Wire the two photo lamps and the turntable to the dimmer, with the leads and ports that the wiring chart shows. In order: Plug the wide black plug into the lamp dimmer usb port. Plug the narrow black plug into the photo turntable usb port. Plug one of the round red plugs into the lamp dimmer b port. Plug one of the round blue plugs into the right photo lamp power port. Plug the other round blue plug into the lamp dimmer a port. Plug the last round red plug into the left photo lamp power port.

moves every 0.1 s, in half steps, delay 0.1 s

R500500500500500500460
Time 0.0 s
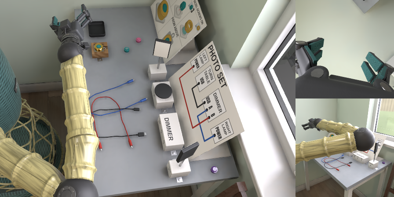C558 R446711472487517598410540481112e472703296

R510510496492502494460e492484494
R524522486482506486460e478460488
R538536472470508476460e470454478
R548548456460506468462
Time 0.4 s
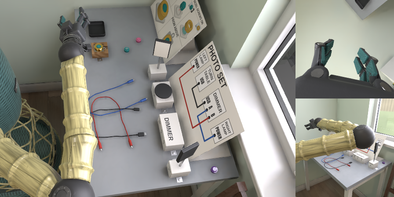C558 R450714469491526596413544480072e470699295

R554556442454502462500
R554556430452498460500
R553556422450494460500
R551554414450490460500
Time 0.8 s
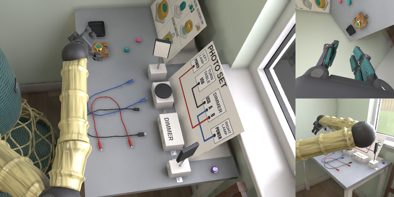C558 R461726456502556583427557463035e464695288

R553556412450486462500
R553554410450482462500
R557554408450480462500
R559554408452478462500
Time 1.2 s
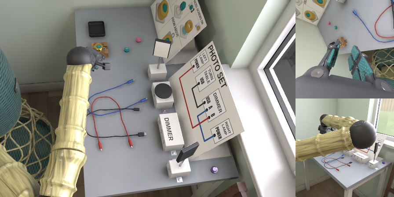C558 R473738436513580559450557435034e458693282

R561556408452476464500e486502484
R563558408452476466500e488504484
R563558410454476470500e490508484
R561558410456474472500
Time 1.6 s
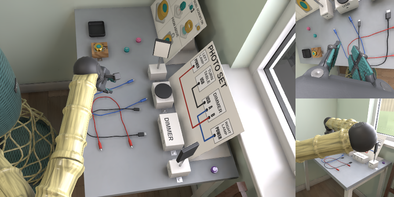C558 R486750416526591534477540411034e454694278

R561560410458474474500
R561560410462474478500
R557560414466476480500
R553558418472478480500
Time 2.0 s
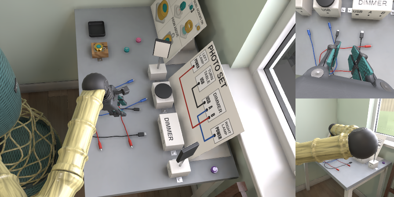C558 R499763396536592514501515401034e451698272

R544552430480480484500e476540464
R532540446486484488500
R522526466492490492500
hold
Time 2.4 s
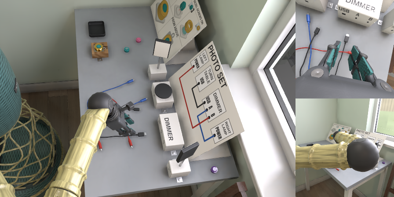C558 R507774382543590507516500401034e446705265

R502500500498500498500
R500500502
hold
hold
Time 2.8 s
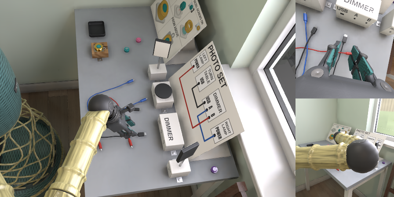C558 R508774381545589507516499401034e445706264

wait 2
R500500502500500502500
R506506504498502508500
R514512506498502518500
R520520508496502526500
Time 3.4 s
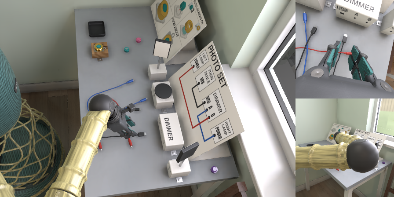C558 R508775382542590506516499401034e446705265

R524522508496502530500
R524524508496502532500
R524522508494502532500
R524520508494502530500
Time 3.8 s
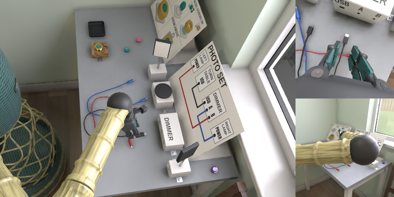C558 R513779383522597503514500401034e453704272

R520522510496502526500e536510534
R512530506498500518500
R506538502498500510500
R502534500
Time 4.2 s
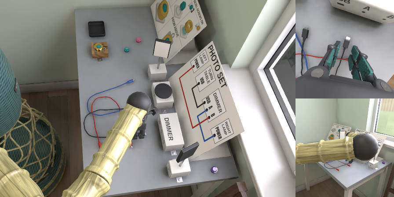C558 R517785385503600500513500401034e460705279

R500524502
R498510500
hold
hold
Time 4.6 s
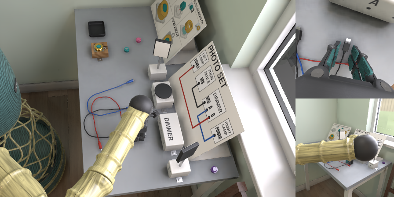C558 R517790385501600500513499401034e462707280

hold
hold
R500506502502500498490
R500504502502500498490
R500504500500500500490
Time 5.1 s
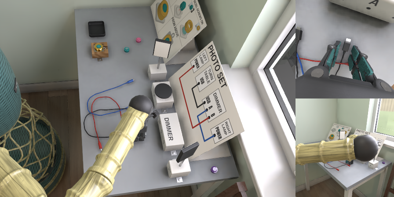C558 R517790384502600500513500401032e462707280

R500504502500500500475
hold
hold
hold
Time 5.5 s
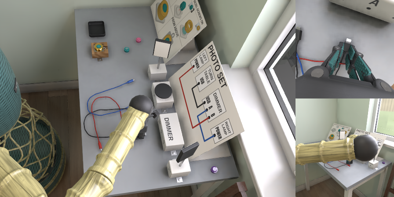C558 R517790385501600500514499401016e462707280

hold
R498492502
R498470504498500498500
R496456514492502494500
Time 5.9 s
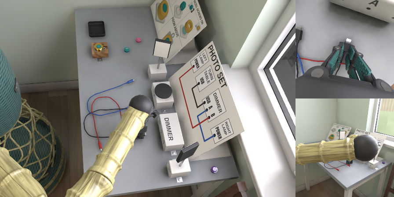C558 R517789385502600500513500401016e462706280

R494458528486502492500
R492472538480502490500
R492484542476502488500
R496492538482500488500
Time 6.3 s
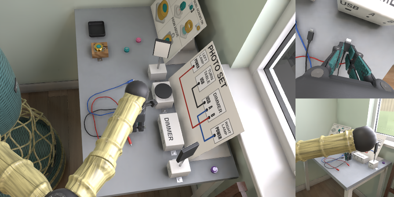C558 R516781391508599488512487401016e465699287

R504496528496496494500
R516502510510494504500
R528508496520496512500
R530510492524496514500
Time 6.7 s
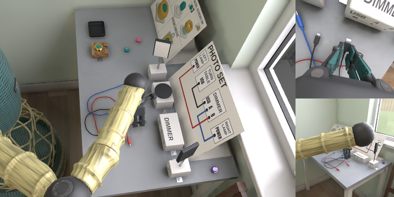C558 R518781395509599488514487402016e469696294

R522512492520498512500
R514510492512498508500
hold
R500500502502500500500
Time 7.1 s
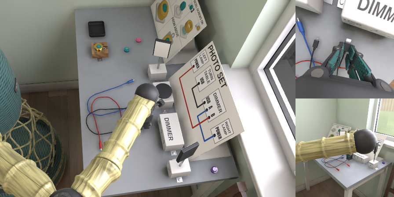C558 R523783393501600500516500401016e467702288

hold
hold
hold
hold
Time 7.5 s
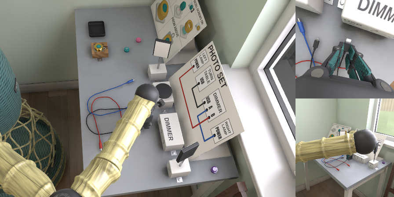C558 R523783393502600501516500401016e467703288

hold
hold
hold
R512500504
R524498510
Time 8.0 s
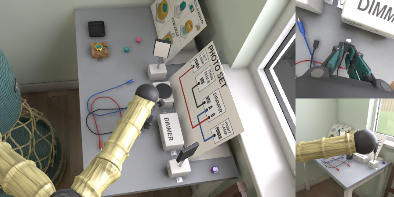C558 R523783393502600501516500401016e467703288

R528498512498500502500e514504518
R524498510
R520498506
R518500504
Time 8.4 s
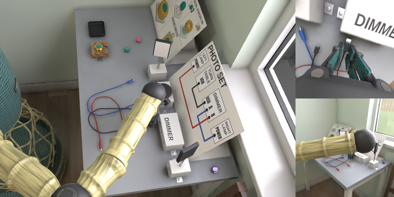C558 R528783395501600500516500401016e470703292

R516500504
R514500504
R512500502
R516500502
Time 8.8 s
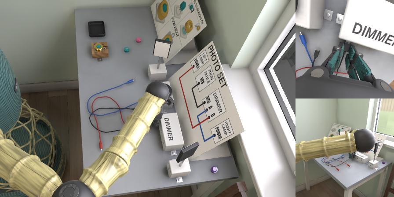C558 R531783396501600500516500401016e471703294

R518500502500500498500
R520502502
hold
hold
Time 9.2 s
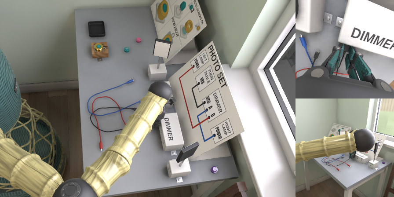C558 R533783396500600500516500401016e472704295

R504502498
R496500498
R496500498
R496500498
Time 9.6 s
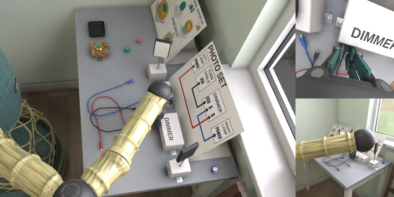C558 R533783396502600500516500401016e471703294

hold
hold
R500498500500500500500
hold
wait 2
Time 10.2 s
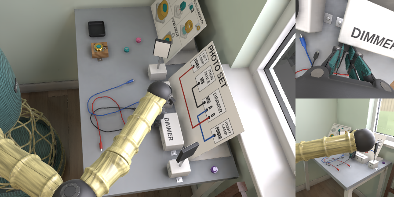C558 R533783396501600500517500401016e471703294

R500500500
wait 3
R500500500500500500518
R498500500
R498500498
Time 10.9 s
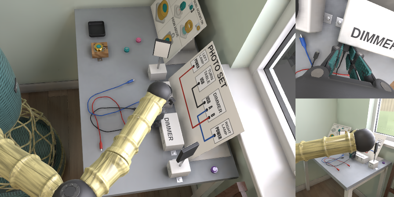C558 R533783396502600500517500401028e471703294

hold
R496492500
R488468500
R478444502498502498500
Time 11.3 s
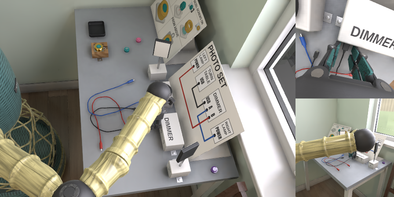C558 R532782396501600500516500401034e471703294

R468438510496506490500
R460450520494508484500
R452470530496512476500
R446486536498514470500
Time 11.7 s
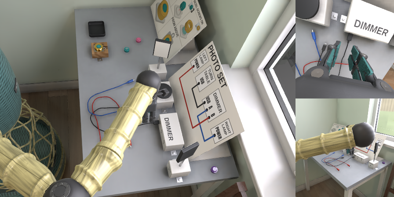C558 R525770399511599497512496401034e468696293

R436494538506514470500
R430500536514512472500e486492484
R430512530520510474500e486510472
R440522526524506478500
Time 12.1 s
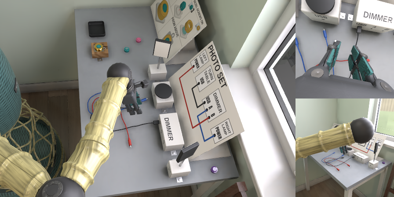C558 R511770407533595501501501400034e465691292

R454524518524502486500
R468522512522502492500
R484514506
R496504502504500500500
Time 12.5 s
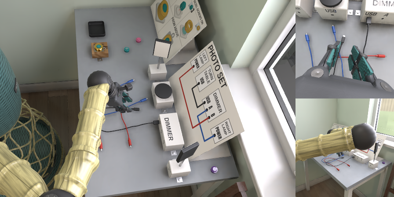C558 R503775410543589515499517401034e462696286

hold
hold
hold
hold
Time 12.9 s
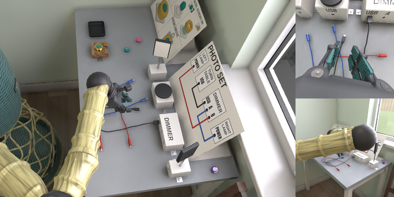C558 R502775410542589515499517402034e462697285

hold
R506506504496500508500
R514512508492500518500
R522518514490500524500
R524520516488500528500
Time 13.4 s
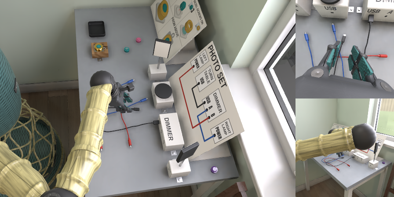C558 R504776411537592513498515401034e464696288

R526522516488500530500
R526520516488500532500
R522518514490500530500
R518520514492500524500e530518542
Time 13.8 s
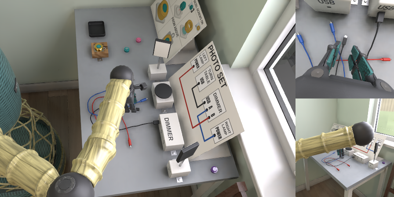C558 R509781414515599505496505400034e471696298

R514530510494500516500e524522530
R508538504496500508500e516520518
R502534500e510516510
R498522500
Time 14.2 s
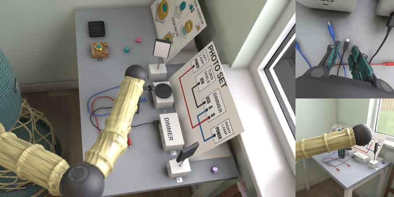C558 R512787416501600500496500400034e476700305

R498512500
hold
hold
hold
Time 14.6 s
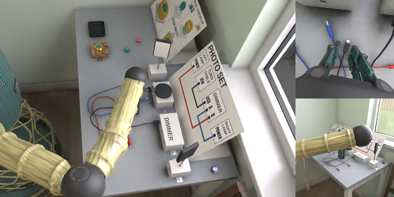C558 R512789416502600501496501400034e477701305

hold
R496502500498498500500
R494498500496496500500
R492502500496496500500
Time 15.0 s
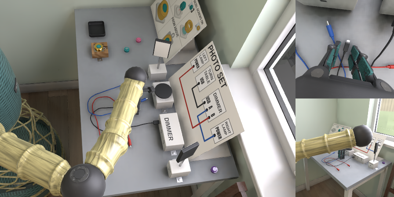C558 R512789416502600500496501400034e477701304

R494506500498496500500
hold
hold
hold
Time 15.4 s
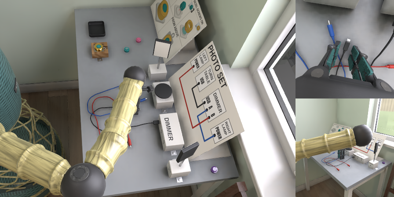C558 R511789416502600500498500400034e477701305

hold
hold
R498506500498500500466
R498504500
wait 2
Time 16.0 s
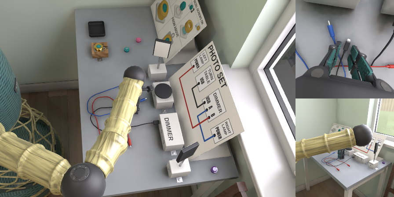C558 R511789417502600499498500400021e477700305

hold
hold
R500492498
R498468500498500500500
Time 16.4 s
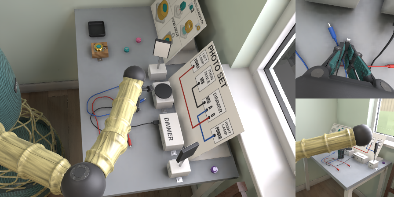C558 R511789416502600499499499400012e477700305

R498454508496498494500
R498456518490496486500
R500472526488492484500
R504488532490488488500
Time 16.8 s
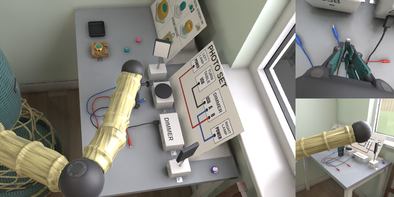C558 R511781418507600496500496400013e476695308

R512498532496484498500
R524506528504482508500
R530510522510484514500
R528514514510490514500
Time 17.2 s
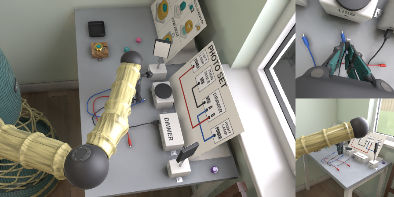C558 R514780424509599493511492401012e479693315

R518512508508494510500
hold
hold
R498500500500500500500
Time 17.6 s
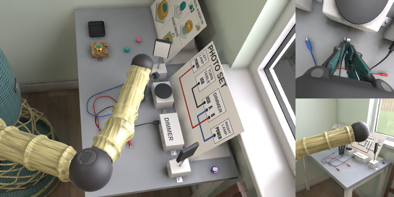C558 R518783426502600499517499401012e480698315

hold
R500500502
hold
hold
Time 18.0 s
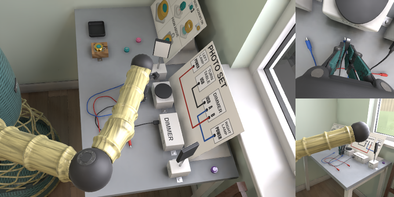C558 R518783426502600499517499401012e481698315

R500500500
hold
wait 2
R512498508
R524498514502500502500
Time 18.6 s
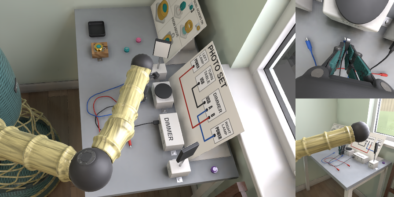C558 R518783427502600499517499401012e481698315

R528498516
R524498510
R520498506
R516498506
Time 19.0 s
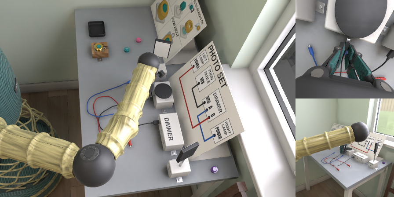C558 R524782429501600500517500401012e482699318

R516500504
R516500502
R518502502
R520502504
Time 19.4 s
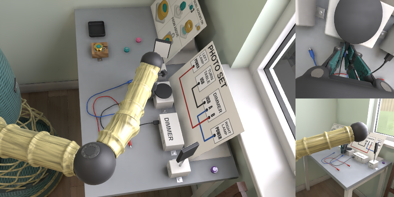C558 R526782430500600500517500401012e483700320

hold
hold
R502502500
R496502498
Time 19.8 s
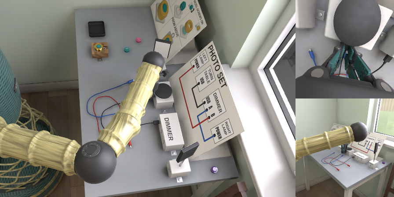C558 R527782430500600500516500401012e483700321

R494502498
hold
hold
R500498500500500500500
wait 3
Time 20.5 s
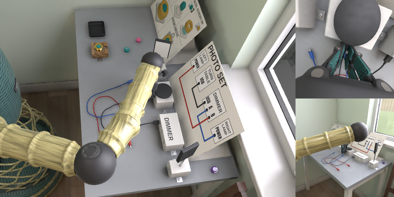C558 R527782430502600501517500401012e483699320

R498500500500500500522
hold
R498502498
hold
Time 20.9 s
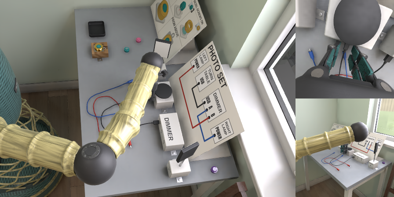C558 R527782430502600501517500401034e483699320

R496490500
R488464498500502500500
R480446492500508498500
R474444482500518494500
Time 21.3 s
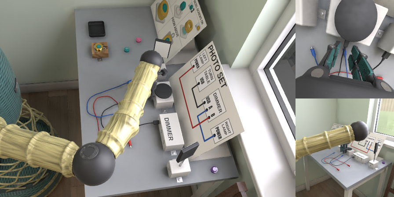C558 R525777429502600501515500401034e482698319

R472456470502532492500
R470472458504544488500
R470486450506552486500
R470494444508556488500
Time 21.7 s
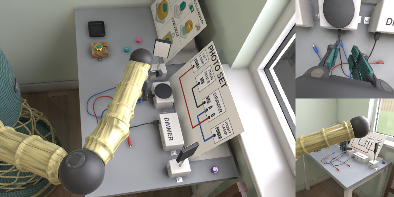C558 R519769422510599501489502401034e476691311

R470498440510556488500
R468498434510556490500
R466496428510558492500e454502430
R466498426510558494500e452508428
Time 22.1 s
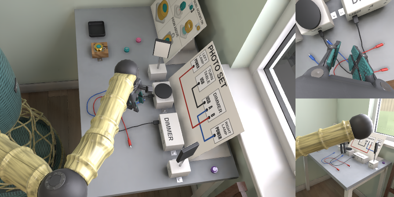C558 R512769408520598502450512415034e466687296

R468500424510558496500e450510430
R467502422510558498500e450514432
R470506424510556500500
R474510428512554500500
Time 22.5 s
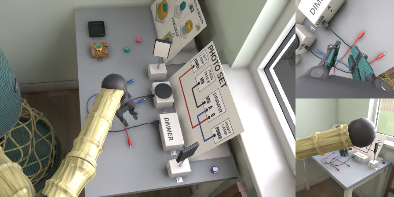C558 R505769391524597501419521445034e455690281

R478512436514548500500
R482510446512538502500
R488508464508524502500
R496504484504512502500
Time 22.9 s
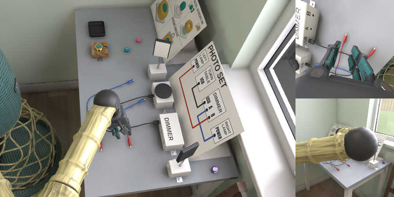C558 R501771378524597502406524476034e444696267

hold
hold
hold
hold
R510518504498498510500
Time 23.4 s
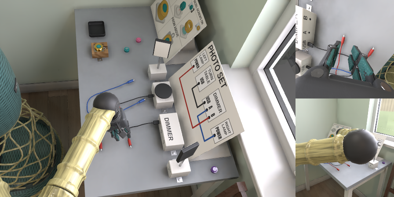C558 R501772377524597503405524479034e442697265

R522536510496496520500
R532548514494496528500
R530548512494498528500
R520548508496498520500
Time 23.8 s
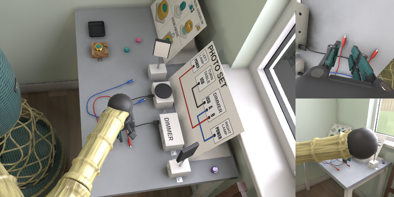C558 R506780379508600500403508477034e449697271

R512548504498498510500e528520520
R504540502498498504500e516520508
R500528502
R498514502
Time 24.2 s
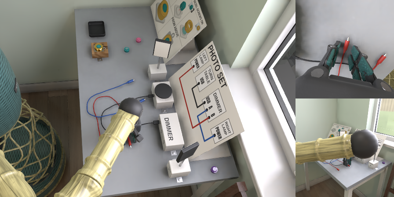C558 R508789380500600498403500475034e456700276

hold
hold
R500504500
hold
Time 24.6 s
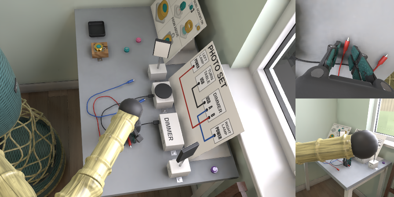C558 R508790380500600498403500475034e456701276

hold
R500504500500502500490
R500502500500502500490
R500502500500500498490
R498502500500500498475
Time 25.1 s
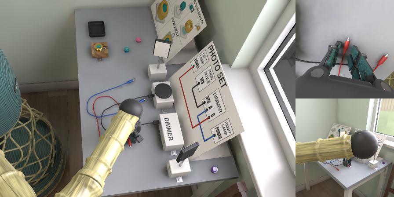C558 R508790380500600499403500476025e456701276

hold
R500502502498500500500
hold
hold
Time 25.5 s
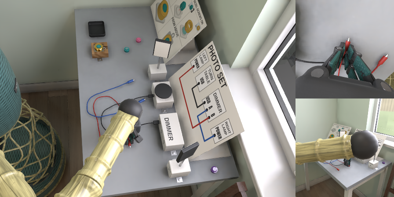C558 R508790380500600498403500476010e456701276

R502484500498496498500
R502456500496492494500
R506440500488480486500
R510448498478464478500
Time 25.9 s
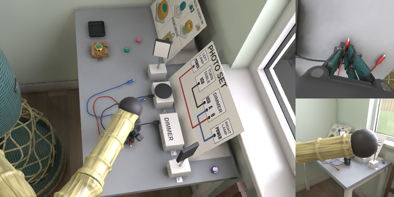C558 R508786380502600497404501473010e455699276

R516466490472450478500
R520482476472444484500
R524490462474442492500
R526494454478440502500e484506480
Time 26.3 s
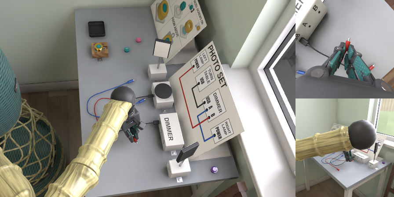C558 R511778377520597483419506442010e454692279

R528496460482440510500e488512482
R530498476484440516500
R532502490490438520500
R532506502496440524500
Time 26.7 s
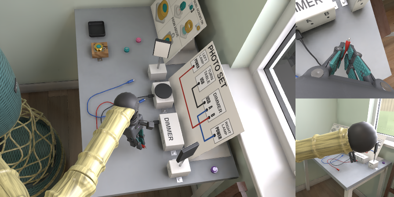C558 R517777368522595480453492412010e452693276

R530514502504442524500
R528524502512446524500
R522528498518452520500
R516526496518464514500
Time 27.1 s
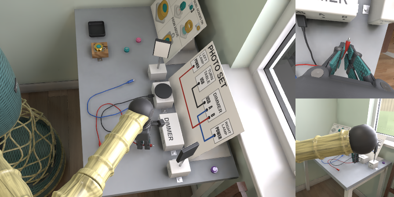C558 R524780369511599490496490401010e454696276

R510516496514476508500
R504506498
R500502500
hold
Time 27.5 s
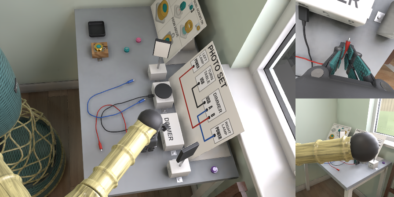C558 R527784368504600501516500401010e453702273

hold
hold
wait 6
R500498504
hold
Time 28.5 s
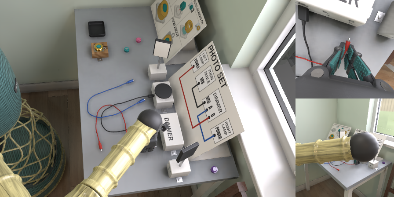C558 R527784368504600501516500401010e453702273

hold
hold
R510498508500498502500
R520496514
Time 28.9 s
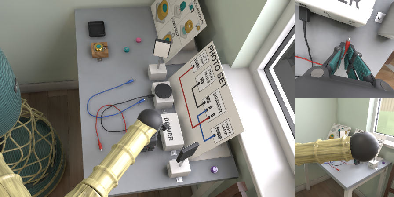C558 R527784368504600501516500401010e453701273

R524496516e520502520
R522496512
R520496508
R516498506
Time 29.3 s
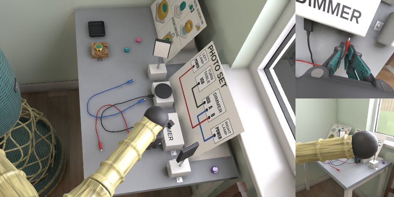C558 R532783371503600501516500401010e457701277

R514500504
R514500502
R514498502
R514498504
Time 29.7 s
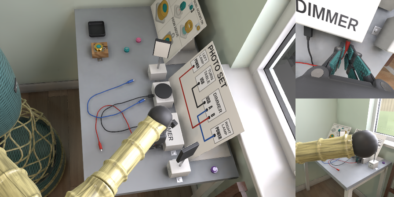C558 R535783371503600501516500401010e459701279

R516498504
R520498504
hold
hold
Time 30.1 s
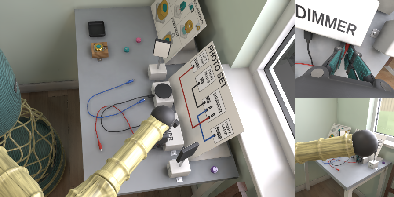C558 R536783372502600500516500401010e460701280

R502498502
R494498500
R492498500
hold
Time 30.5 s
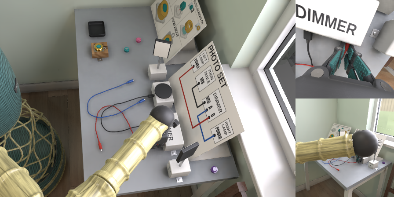C558 R536784372504600501516500401010e460701280

hold
R498498502500500500500
hold
hold
hold
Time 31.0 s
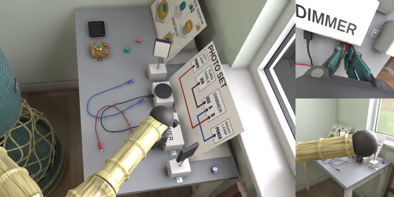C558 R536784372504600501516500401010e460701280

R500498500
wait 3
R498498500500500500524
hold
R496498502
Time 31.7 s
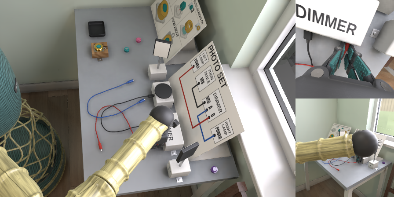C558 R536783372503600501516500401015e459701280

hold
R496494502
R490470500
R480450504498498498500
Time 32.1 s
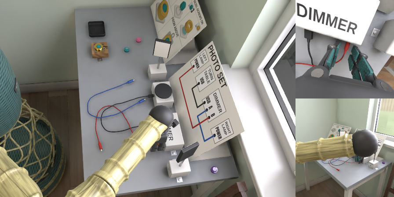C558 R536783372504600501516500401035e459701279

R470446520498494492500
R464458542496492486500
R460474566494488478500
R457490586494484474500
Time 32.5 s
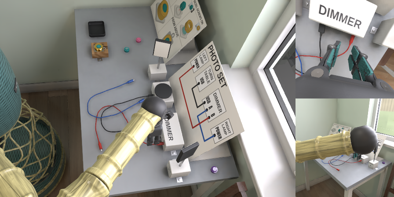C558 R530773376509600500520498402035e456696279

R453500596496482472500
R453504598500482474500e524480540
R451506596504482480500e526488540
R451506594508482484500e526492540
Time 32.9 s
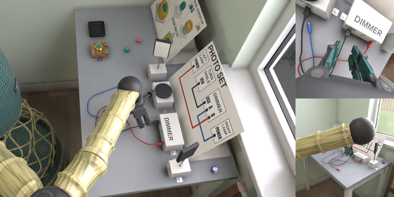C558 R520772396529596499530489405035e461690287

R451504596512482486500e526494540
R451504598514484490500e528496544
R453502596514488494500e530496550
R455504598514488496500e532496558
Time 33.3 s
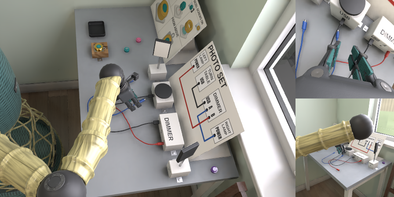C558 R510773416539592509541492409035e467687297

R457502598512490498500e534498562
R459502592512494500500
R465500578512496502500
R474500558510496502500
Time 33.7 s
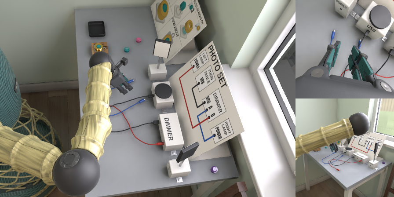C558 R500774437540589520547499412035e474686310

R488498530506498502500
hold
R500498500
hold
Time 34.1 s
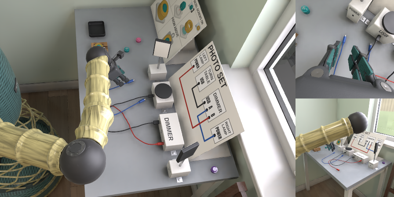C558 R497774445539589524548503412035e476686316

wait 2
R500500500
hold
R500502502500500502500
R504508506494500508500
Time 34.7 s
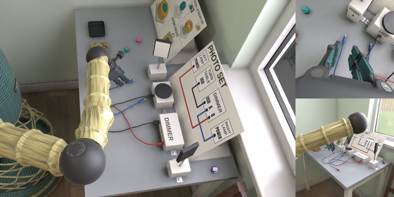C558 R497774445539589524548503412035e476686316

R510514510488498516500
R516520514486498522500e518512536
R518524516484500526500e522516542
R518526516482500528500e524518550
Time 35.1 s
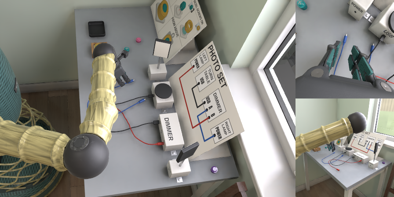C558 R499776447529594518549502413035e479687321

R516522516482498528500e524520552
R514522516482498526500
R514524512486500522500
R508532508490500514500
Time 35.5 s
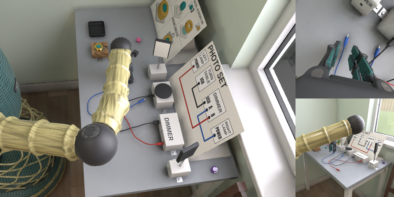C558 R502782450508599506549501413035e484691331

R504536504
R500532502498500502500
R500524500
R500512500
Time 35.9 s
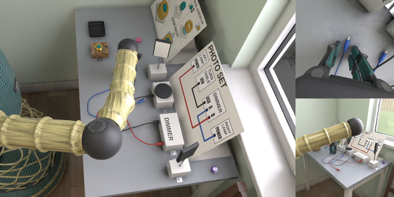C558 R504789451501600501549500413035e487696336

hold
hold
hold
hold
R500506500502500500490
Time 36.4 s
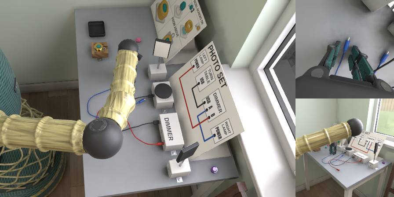C558 R504790451501600500549500413035e487696337

R500504500502500500490
R500504502502500498490
R500504504502500498475
R500504504502500500500
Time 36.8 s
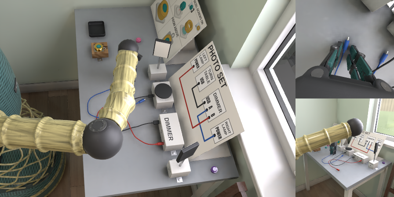C558 R504790451501600500549500413021e487696337

hold
R498496500
R496470498502500498500
R492438496504502494500
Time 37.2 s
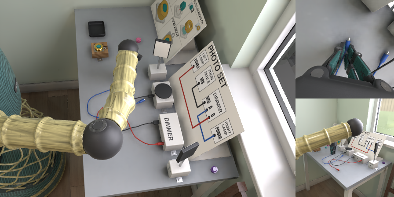C558 R504789451501600501549500413010e487696336

R482412490506502486500
R474404482506504482500
R470402476508504480500
R468404470510504478500
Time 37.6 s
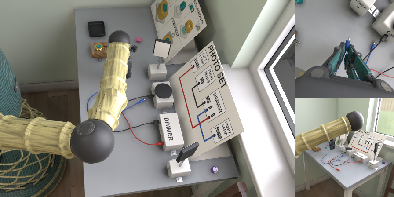C558 R500770448512599505547499412010e481686330

R468406462510504478500
R468408456508506478500
R472416446504506480500
R474422438502506484500e446472428
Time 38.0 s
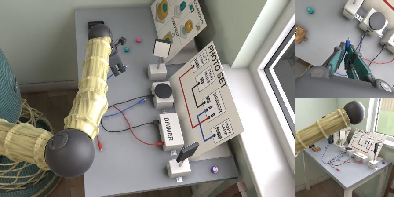C558 R493750439530595512544497410010e470673316

R478428428502506486500
R481434420500506488500
R481438418496506492500
R481440416494506494500
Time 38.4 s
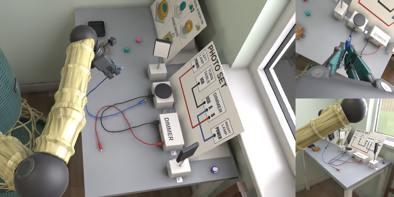C558 R488735423540591512539494408010e457669299

R481442414492506494500
R481446410492508496500
R485452408490508500500
R487458404488508502500
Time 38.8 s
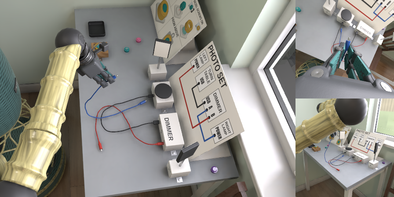C558 R484722404544590506535489407010e443668283

R491470400486508502500e452526440
R493480396484508504500e456534442
R497490394484508506500e458538444
R499498394484508508500e460542446
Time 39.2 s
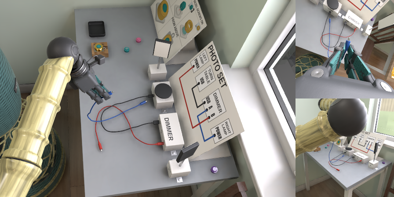C558 R482716382542591496530481406010e432674270

R499504396486508510500
R501508400488506510500
R501510408490502510500
R499512414494502510500
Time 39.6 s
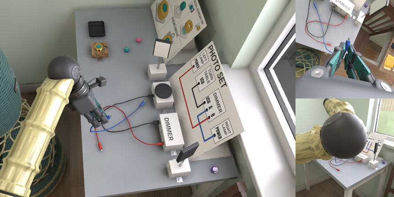C558 R481717360536592487528476407010e422685258

R499514420498500508500
R500514424502500506500
R498512430504500504500
R498510440506498504500
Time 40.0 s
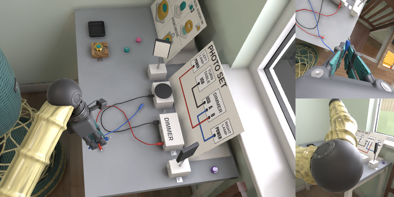C558 R481720343531594487529478407010e413698248

R498510452508498502500
R498508462506498500500
R498504480
R498500496500500500500
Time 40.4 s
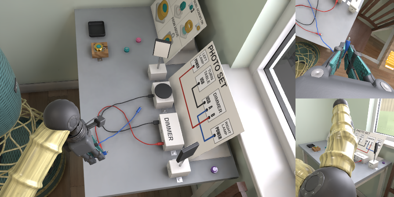C558 R481722333531595493531483406010e405711241

hold
hold
R500500500
hold
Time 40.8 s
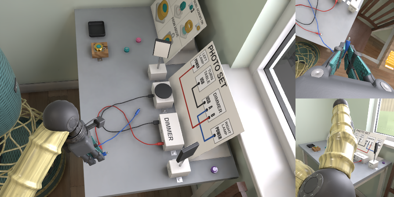C558 R480722333531595493531483406010e405711241

hold
hold
hold
hold
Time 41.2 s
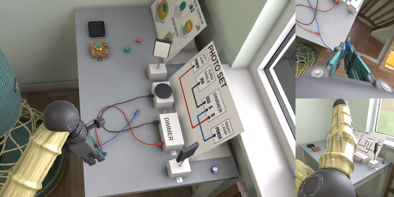C558 R480722333531595493531483406010e405712241

hold
hold
R520502510494504506500
R542508518488510512500
R564516520484514516500
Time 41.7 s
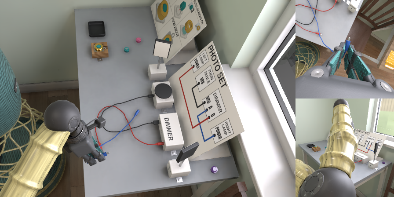C558 R482722333529595491530482406010e407709242

R570522512482518514500e568444546
R566530492482520508500
R558542470484520502500
R552550456488518500500
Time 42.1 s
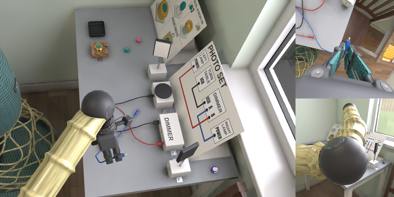C558 R496727335516596476520473406010e420697251

R548556452488518500500
R552564468484514502500e522478520
R558572486478510506500e538440544
R558574498476506508500e556442558
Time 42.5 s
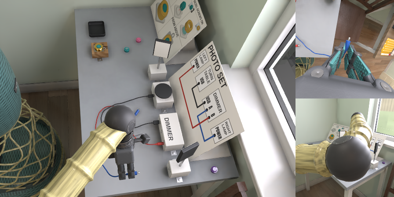C558 R507740326511593465509464407010e424696254

R554580504478502510500e562454562
R548586502482500508500e558462560
R542586502488498504500e550484546
R536580520496494500500
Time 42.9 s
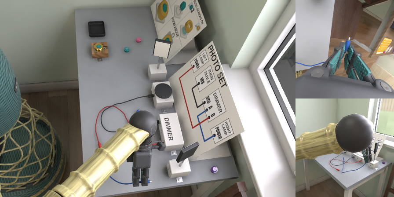C558 R519758325502587450509450414010e438685267

R532574542504492496500
R530566560510492496500
R526560566514492496500
R522552558516494496500
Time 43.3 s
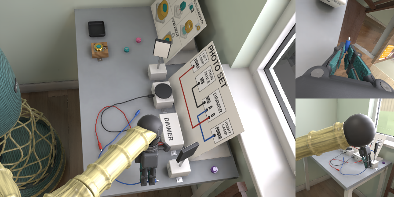C558 R527774332505587450512450414010e448687275

R516542542514494496500
R508524522510496496500
hold
hold
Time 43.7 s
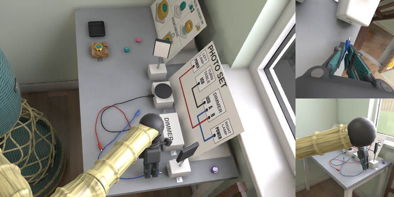C558 R531783341508590458515457411010e453690279

hold
hold
hold
hold
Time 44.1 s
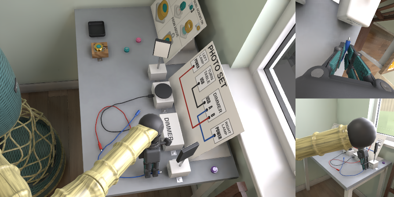C558 R531783342509591459515458410010e453690278

hold
hold
R512500508
R522500514
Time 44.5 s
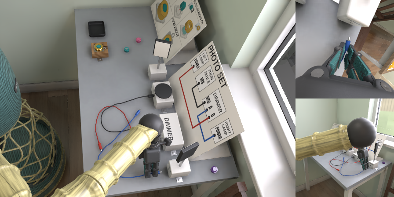C558 R531783342509591459515458410010e453690278

R524500514
R520500510
R518498506500500500500
R518498506
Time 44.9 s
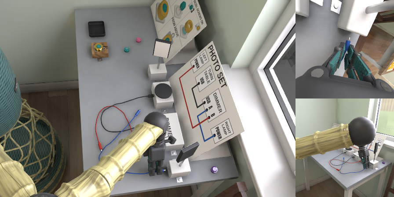C558 R535783344509591459515458411010e456689282

R516498504
R514498504
R514498502
R516498502
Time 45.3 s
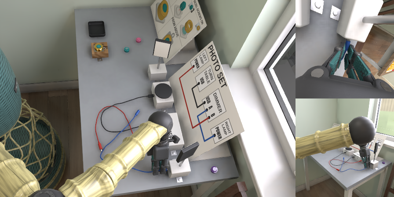C558 R539783345508591459515458411010e458689284

R518500502
R520500502
hold
hold
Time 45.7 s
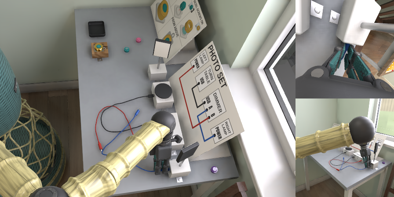C558 R541783345507591459515458410010e460689286

R512500500
hold
R504500498
R498500498
R496498498
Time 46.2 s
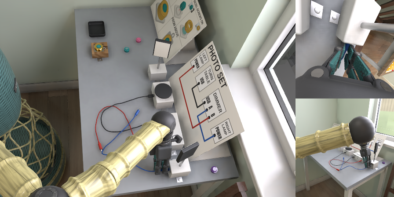C558 R540783345508591459515458410010e459689286

hold
hold
R498498502
hold
hold
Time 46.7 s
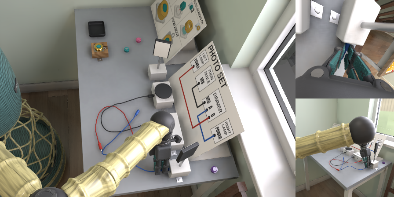C558 R540783345509591459515458411010e459689285

R498498500
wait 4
R498498500500500500524
hold
hold
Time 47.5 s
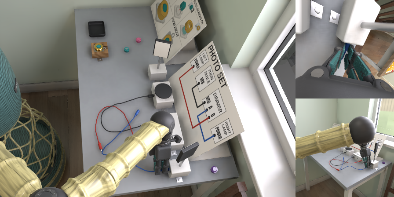C558 R540783345509591459515458410011e459689285

hold
R496494502
R488472512
R478452526502498500500
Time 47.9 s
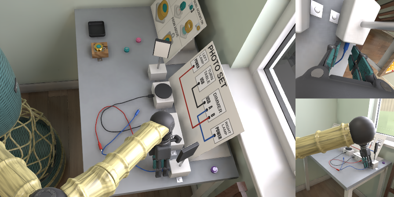C558 R540783345508591459515458410035e459689285

R468450542506490500500
R464462554512482500500
R466480560516476498500
R468496566518472498500
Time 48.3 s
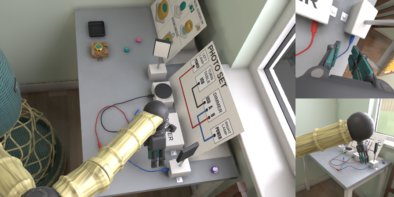C558 R534774353512593464521462410035e455685284

R468504566518470498500
R466506568518468498500
R464502568516466496500
R462500570514466494500e498512490
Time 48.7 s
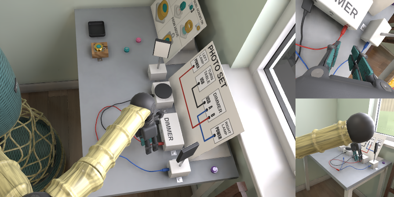C558 R527773367520596480540473413035e454686281

R458498572512466492500e500510494
R458498572510466492500e502506498
R458496574510466488500
R458496574512468486500
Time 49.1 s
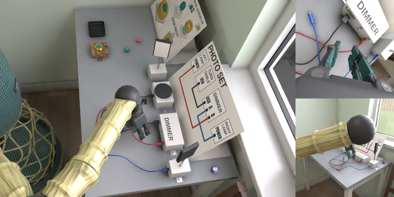C558 R519773382529596493560477423035e454687280

R458498572512468486500
R460500568510470484500
R466500560508476484500
R474500546506484488500
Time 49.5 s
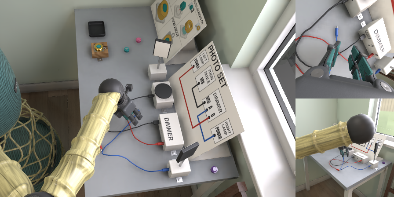C558 R510773398539592508573474437035e455687282

R486500526504492494500
R494500508502496498500
hold
R500500500
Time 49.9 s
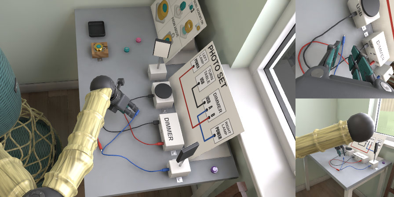C558 R507773404543589513576471442035e456686284

hold
hold
hold
R506506504498500510500
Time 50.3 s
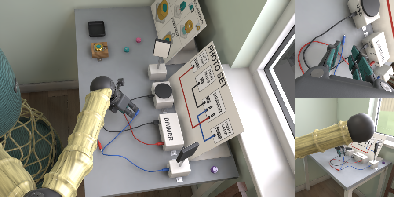C558 R507773404543589514577472442035e456686284

R512516506494500518500e520504520
R516522510492500526500
R518526508490498530500
R518526510490498532500
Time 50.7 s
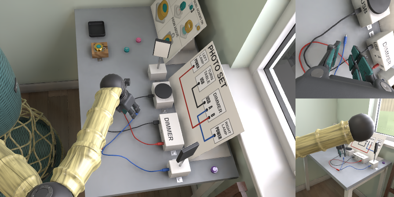C558 R510776405530595510580481443035e460687288

R518526510490500530500
R518524510490500530500
R516524508492498526500
R510530506496498518500
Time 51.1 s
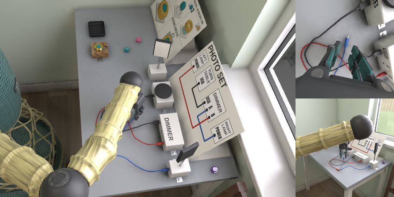C558 R513782407507600503583496445035e467688297

R504538502498500508500
R502534500
R500524502
R500512502
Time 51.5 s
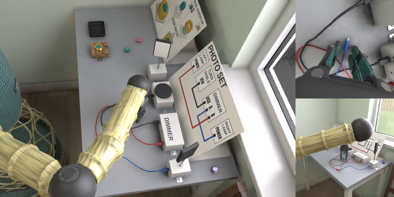C558 R515789408501600502584500445035e471692301

hold
hold
hold
hold
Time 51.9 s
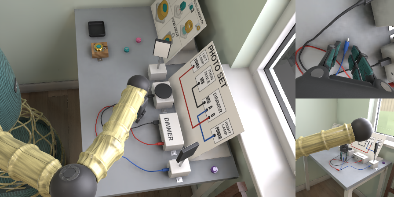C558 R515790408501600501584500445035e472692301

hold
R498504500500500500490
R498504500500500500490
R498504500502500500490
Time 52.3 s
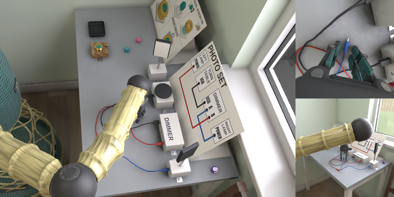C558 R514789408501600501584500445031e472692301

R500504500502500500475
hold
hold
hold
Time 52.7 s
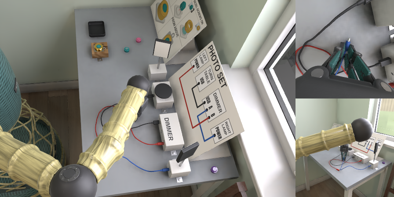C558 R515790407501600502584500445011e472692301

hold
R500486498
R500458496500502498500
R502430482502508494500
R506416464504516488500
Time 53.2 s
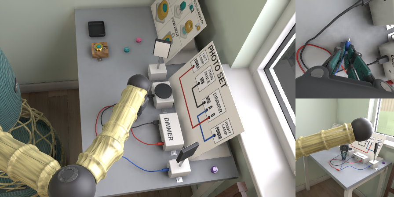C558 R515786407501600502583500445011e470691300

R510414448506522484500
R512418438506524484500
R514426432506526486500
R514434426506526488500
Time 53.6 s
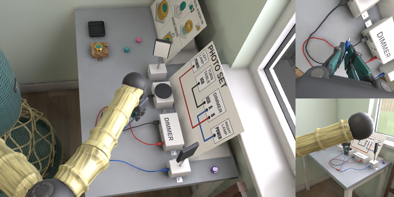C558 R517768397513599505574494433011e459685287

R515450418504528492500
R513472410502530494500
R513496408500530496500
R515512410498530498500
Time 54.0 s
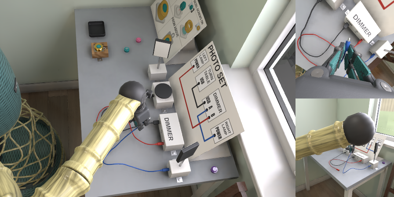C558 R520757379521598505558492419011e446686273

R514528428496530502500e480526470
R512536460496526504500
R508548496498522508500
R504560530500522510500
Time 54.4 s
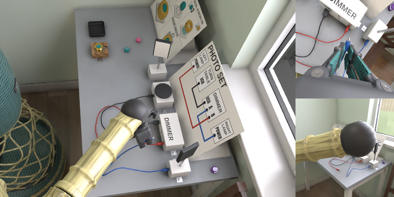C558 R522762364521598500539492408011e441691266

R504568554502522514500
R504570568504522516500
R506562562506520516500
R506550550506514514500
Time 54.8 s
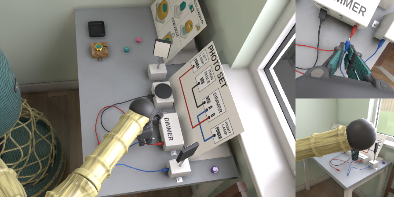C558 R524776373511599498524496403011e452690277

R506532530506510510500
R504514514
R500502504
hold
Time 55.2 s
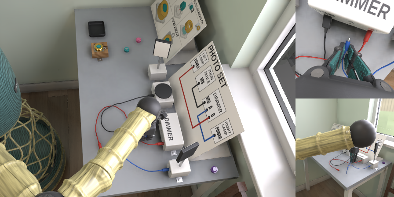C558 R525784380503600501516500401011e459692283

hold
hold
hold
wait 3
R510498508
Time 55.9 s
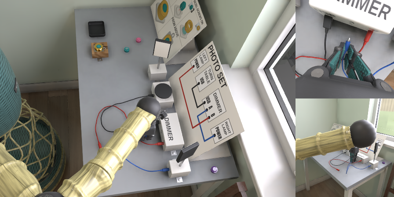C558 R525784380503600501516500401011e459692283

R522496514498500500500
R526496516
R522496512
R518498506
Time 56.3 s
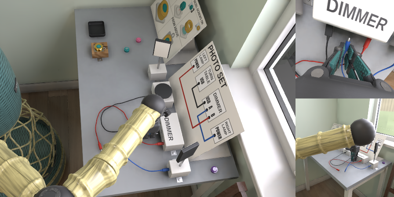C558 R529783383503600500516500401011e462692287

R518500504
R516500504
R514500502
R514500502
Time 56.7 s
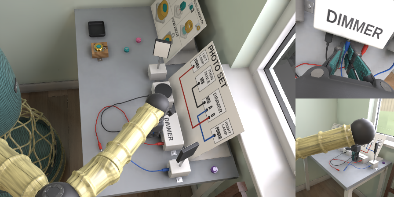C558 R532783384503600500516500401011e463692289

R516500502
R518500502
R522500502
hold
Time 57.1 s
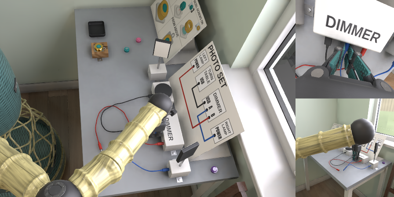C558 R535783384502600500517500401011e464692291

hold
R504502500
R496502498
hold
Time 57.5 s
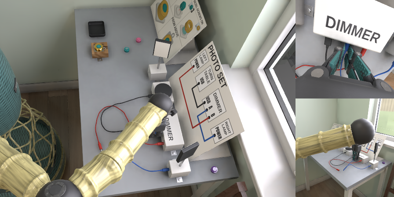C558 R534783384503600500516500401011e465692291

R496500498
hold
hold
R500498500500500500500
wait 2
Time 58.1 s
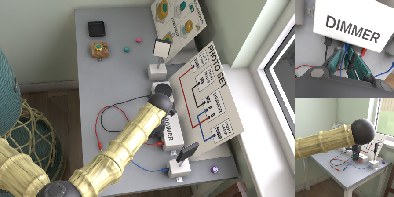C558 R534783384503600501517500401011e464692290

hold
R500500500
hold
R500500500500500500500
hold
R500500500500500500523
R498500500
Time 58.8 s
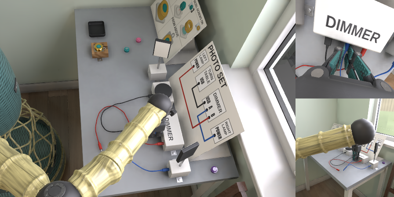C558 R534783384503600501517500401011e464692290

R498500500498502500500
hold
R496492500
R488470498
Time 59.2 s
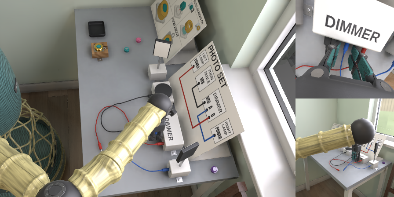C558 R534783384503600500516499401034e464692290

R476448496502504498500
R462446492502516494500
R450458488504528490500
R436482484506542486500
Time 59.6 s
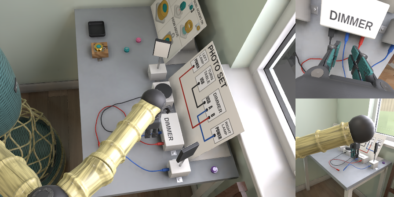C558 R528774382507600501508500400034e459688286

R426496480508552484500
R420502481510558486500
R416502481512562492500
R410498483512562500500
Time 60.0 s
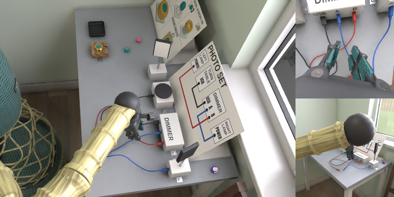C558 R512773378519598502469508405034e448686275

R408494483510562508500
R410492485508562512500
R412492485508560516500e466508472
R414492485506558520500e470508476
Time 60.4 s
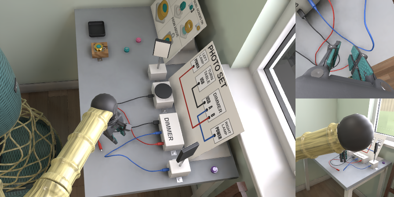C558 R492772374516599502430512430034e438686267

R422494487502554522500e478502482
R438494492500544520500
R456494494498530518500
R476496496500516512500
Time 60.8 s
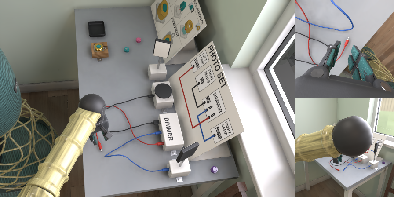C558 R477770372503600500408503460034e432687262

hold
hold
hold
hold
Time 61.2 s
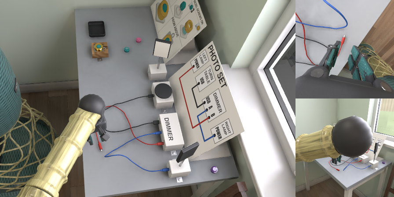C558 R475770371500600501407500464034e431687262

R500504502
R504524506498500500500
R506546512496502498500
R508558514
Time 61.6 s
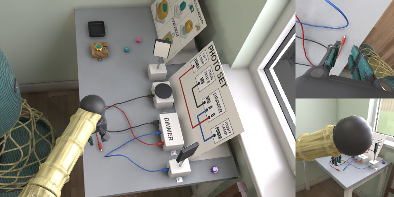C558 R476774372500600500407500464034e433687263

R506560512
R504552508498500498500
R502544504
R500532502500500500500
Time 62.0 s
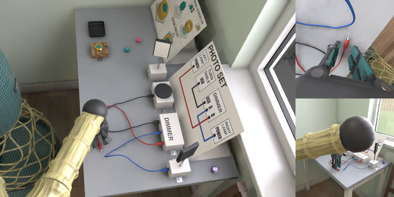C558 R477786374501600497406500465034e440687268

R500522500
R500512500
hold
hold
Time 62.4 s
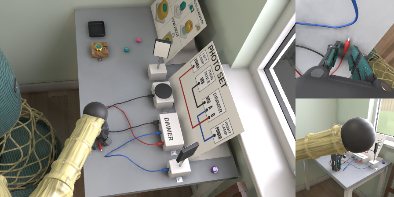C558 R477789374500600498406500465034e442689269

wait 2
R500504502500500500490
R500504502500500500490
R500502502500500498490
R500502500498502498490
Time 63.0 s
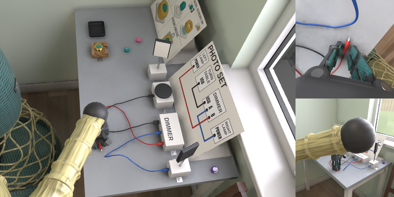C558 R477789374500600499406500465024e442689268

R500502500498502500490
R500502502500500500485
hold
R500502500
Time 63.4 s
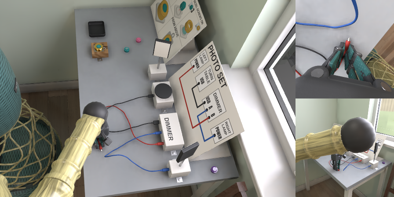C558 R477790374500600498406500465011e442689268

R500486504500498500500
R502458508500496498500
R504434524502490494500
R508420548504480492500e502466520
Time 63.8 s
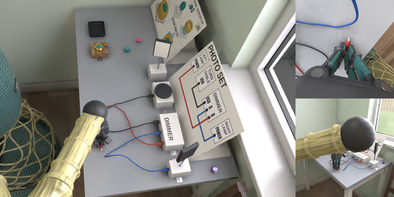C558 R478786375501600498407501464011e441687268

R512422566504472488500e512460532
R516430574504468486500e518458542
R516438576504466488500
R518444578506466490500
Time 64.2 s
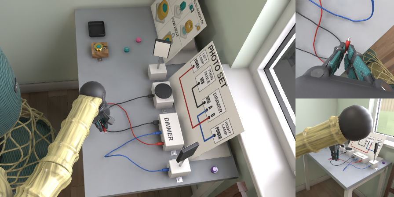C558 R480770388510600502416509447011e443679275

R521452580506464490500
R523460580504464490500
R525468582504464492500
R527476586506464494500
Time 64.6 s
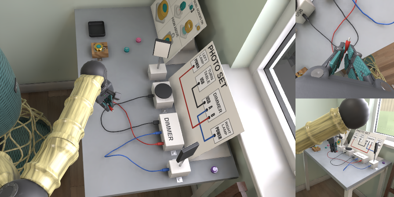C558 R484759404516598508433516427011e449671287

R529488586506464496500
R533500584506462496500
R537518584508462496500
R541536582508464498500
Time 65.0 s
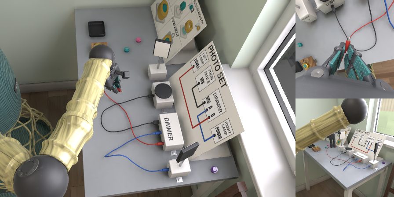C558 R491756423515598515457520412011e458670300

R542550576508466500500
R544558574510464500500
R542562568512464500500
R540564562514466500500
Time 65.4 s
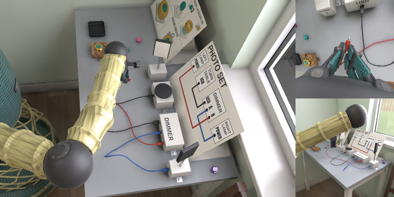C558 R500765440510597524482525405011e471679312

R540562558516466502500
R538560552518468502500
R532554542518474502500
R526542532516480502500
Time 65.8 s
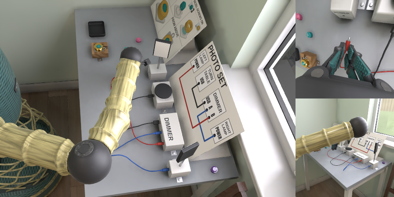C558 R508778453501594535506535407011e481695319

R518526518510488502500
R508512506
hold
R498500498500500500500
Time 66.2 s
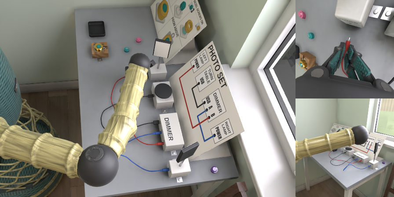C558 R512784458495591542514542411011e484704320

hold
hold
hold
hold
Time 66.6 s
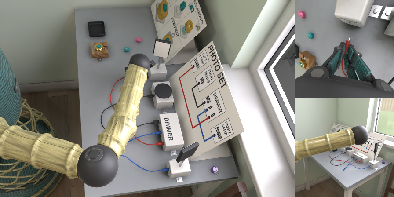C558 R512784457495591542514542411011e484704320

hold
hold
R510498510
R522496516
R524498516
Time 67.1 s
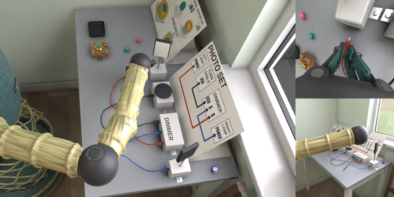C558 R513784459495591542514542411011e485704320

R522498512
R520498508
R518498506
R514500504
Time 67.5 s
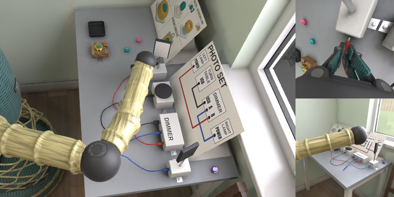C558 R518784461495591542514542410011e486706324

R514500502
R514500502
R516500502500500500500
R518500502
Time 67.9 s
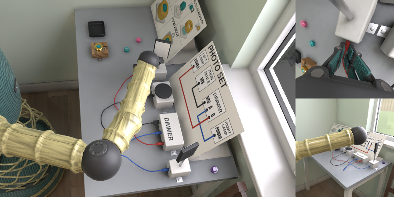C558 R520784461494591542515542411011e487707325

R520500502
R516500502
hold
hold
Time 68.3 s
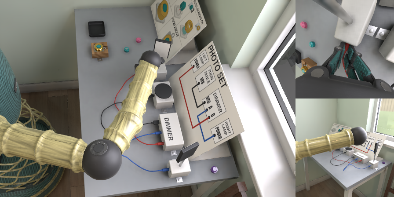C558 R522784461493591542515542411011e487708326

R504500500
R496500498
R494500498
hold
hold
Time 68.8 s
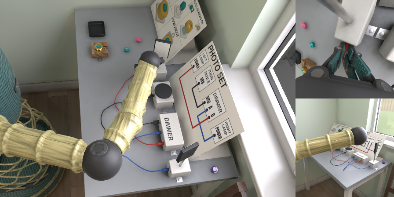C558 R522784461495590542515543411011e487707325

R498498500500500500500
hold
hold
hold
R500500500
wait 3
R498500500500500500523
hold
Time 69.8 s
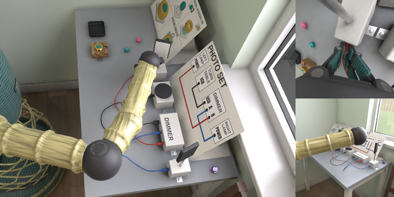C558 R522784461495590542515543411011e487707325

hold
R498498498
R496494496
R492472486
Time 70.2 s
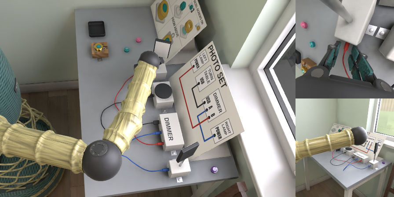C558 R521784461495590542515543411034e487707325

R486448476498500498500
R478432474492502488500
R474430480486506480500
R476440488484508474500
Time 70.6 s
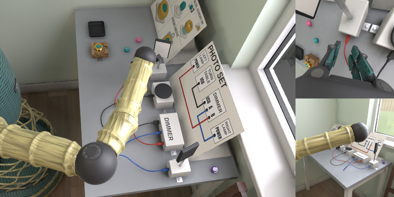C558 R518772456501592539516539409034e483700320

R478448494484506470500
R478442488484506468500
R476432484486504470500
R480436484486504474500
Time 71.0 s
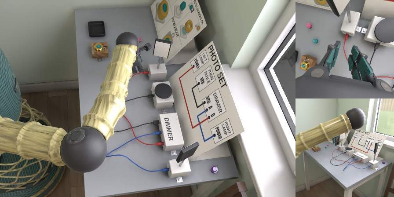C558 R513760454524593528518524405034e476681322

R486454490488504482500
R494476496492502492500
hold
R500500500
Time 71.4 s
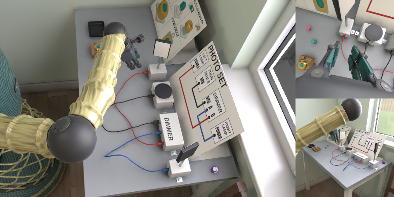C558 R510751452534592521519516403034e471670324

R500502502500500500500
hold
hold
hold
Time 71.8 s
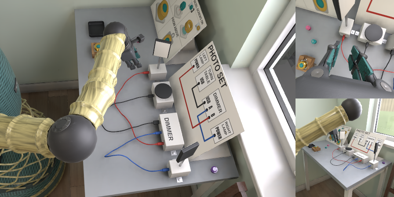C558 R511751452534592521519515403034e471670324

hold
hold
hold
hold
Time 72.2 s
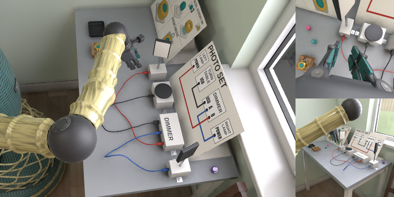C558 R511751452534592521519516403034e471670324

hold
hold
hold
hold
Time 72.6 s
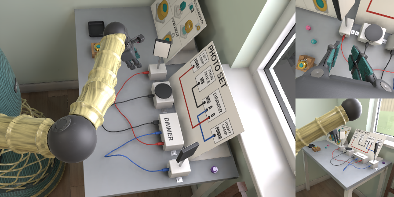C558 R511751452534592521519516403034e471670324

done
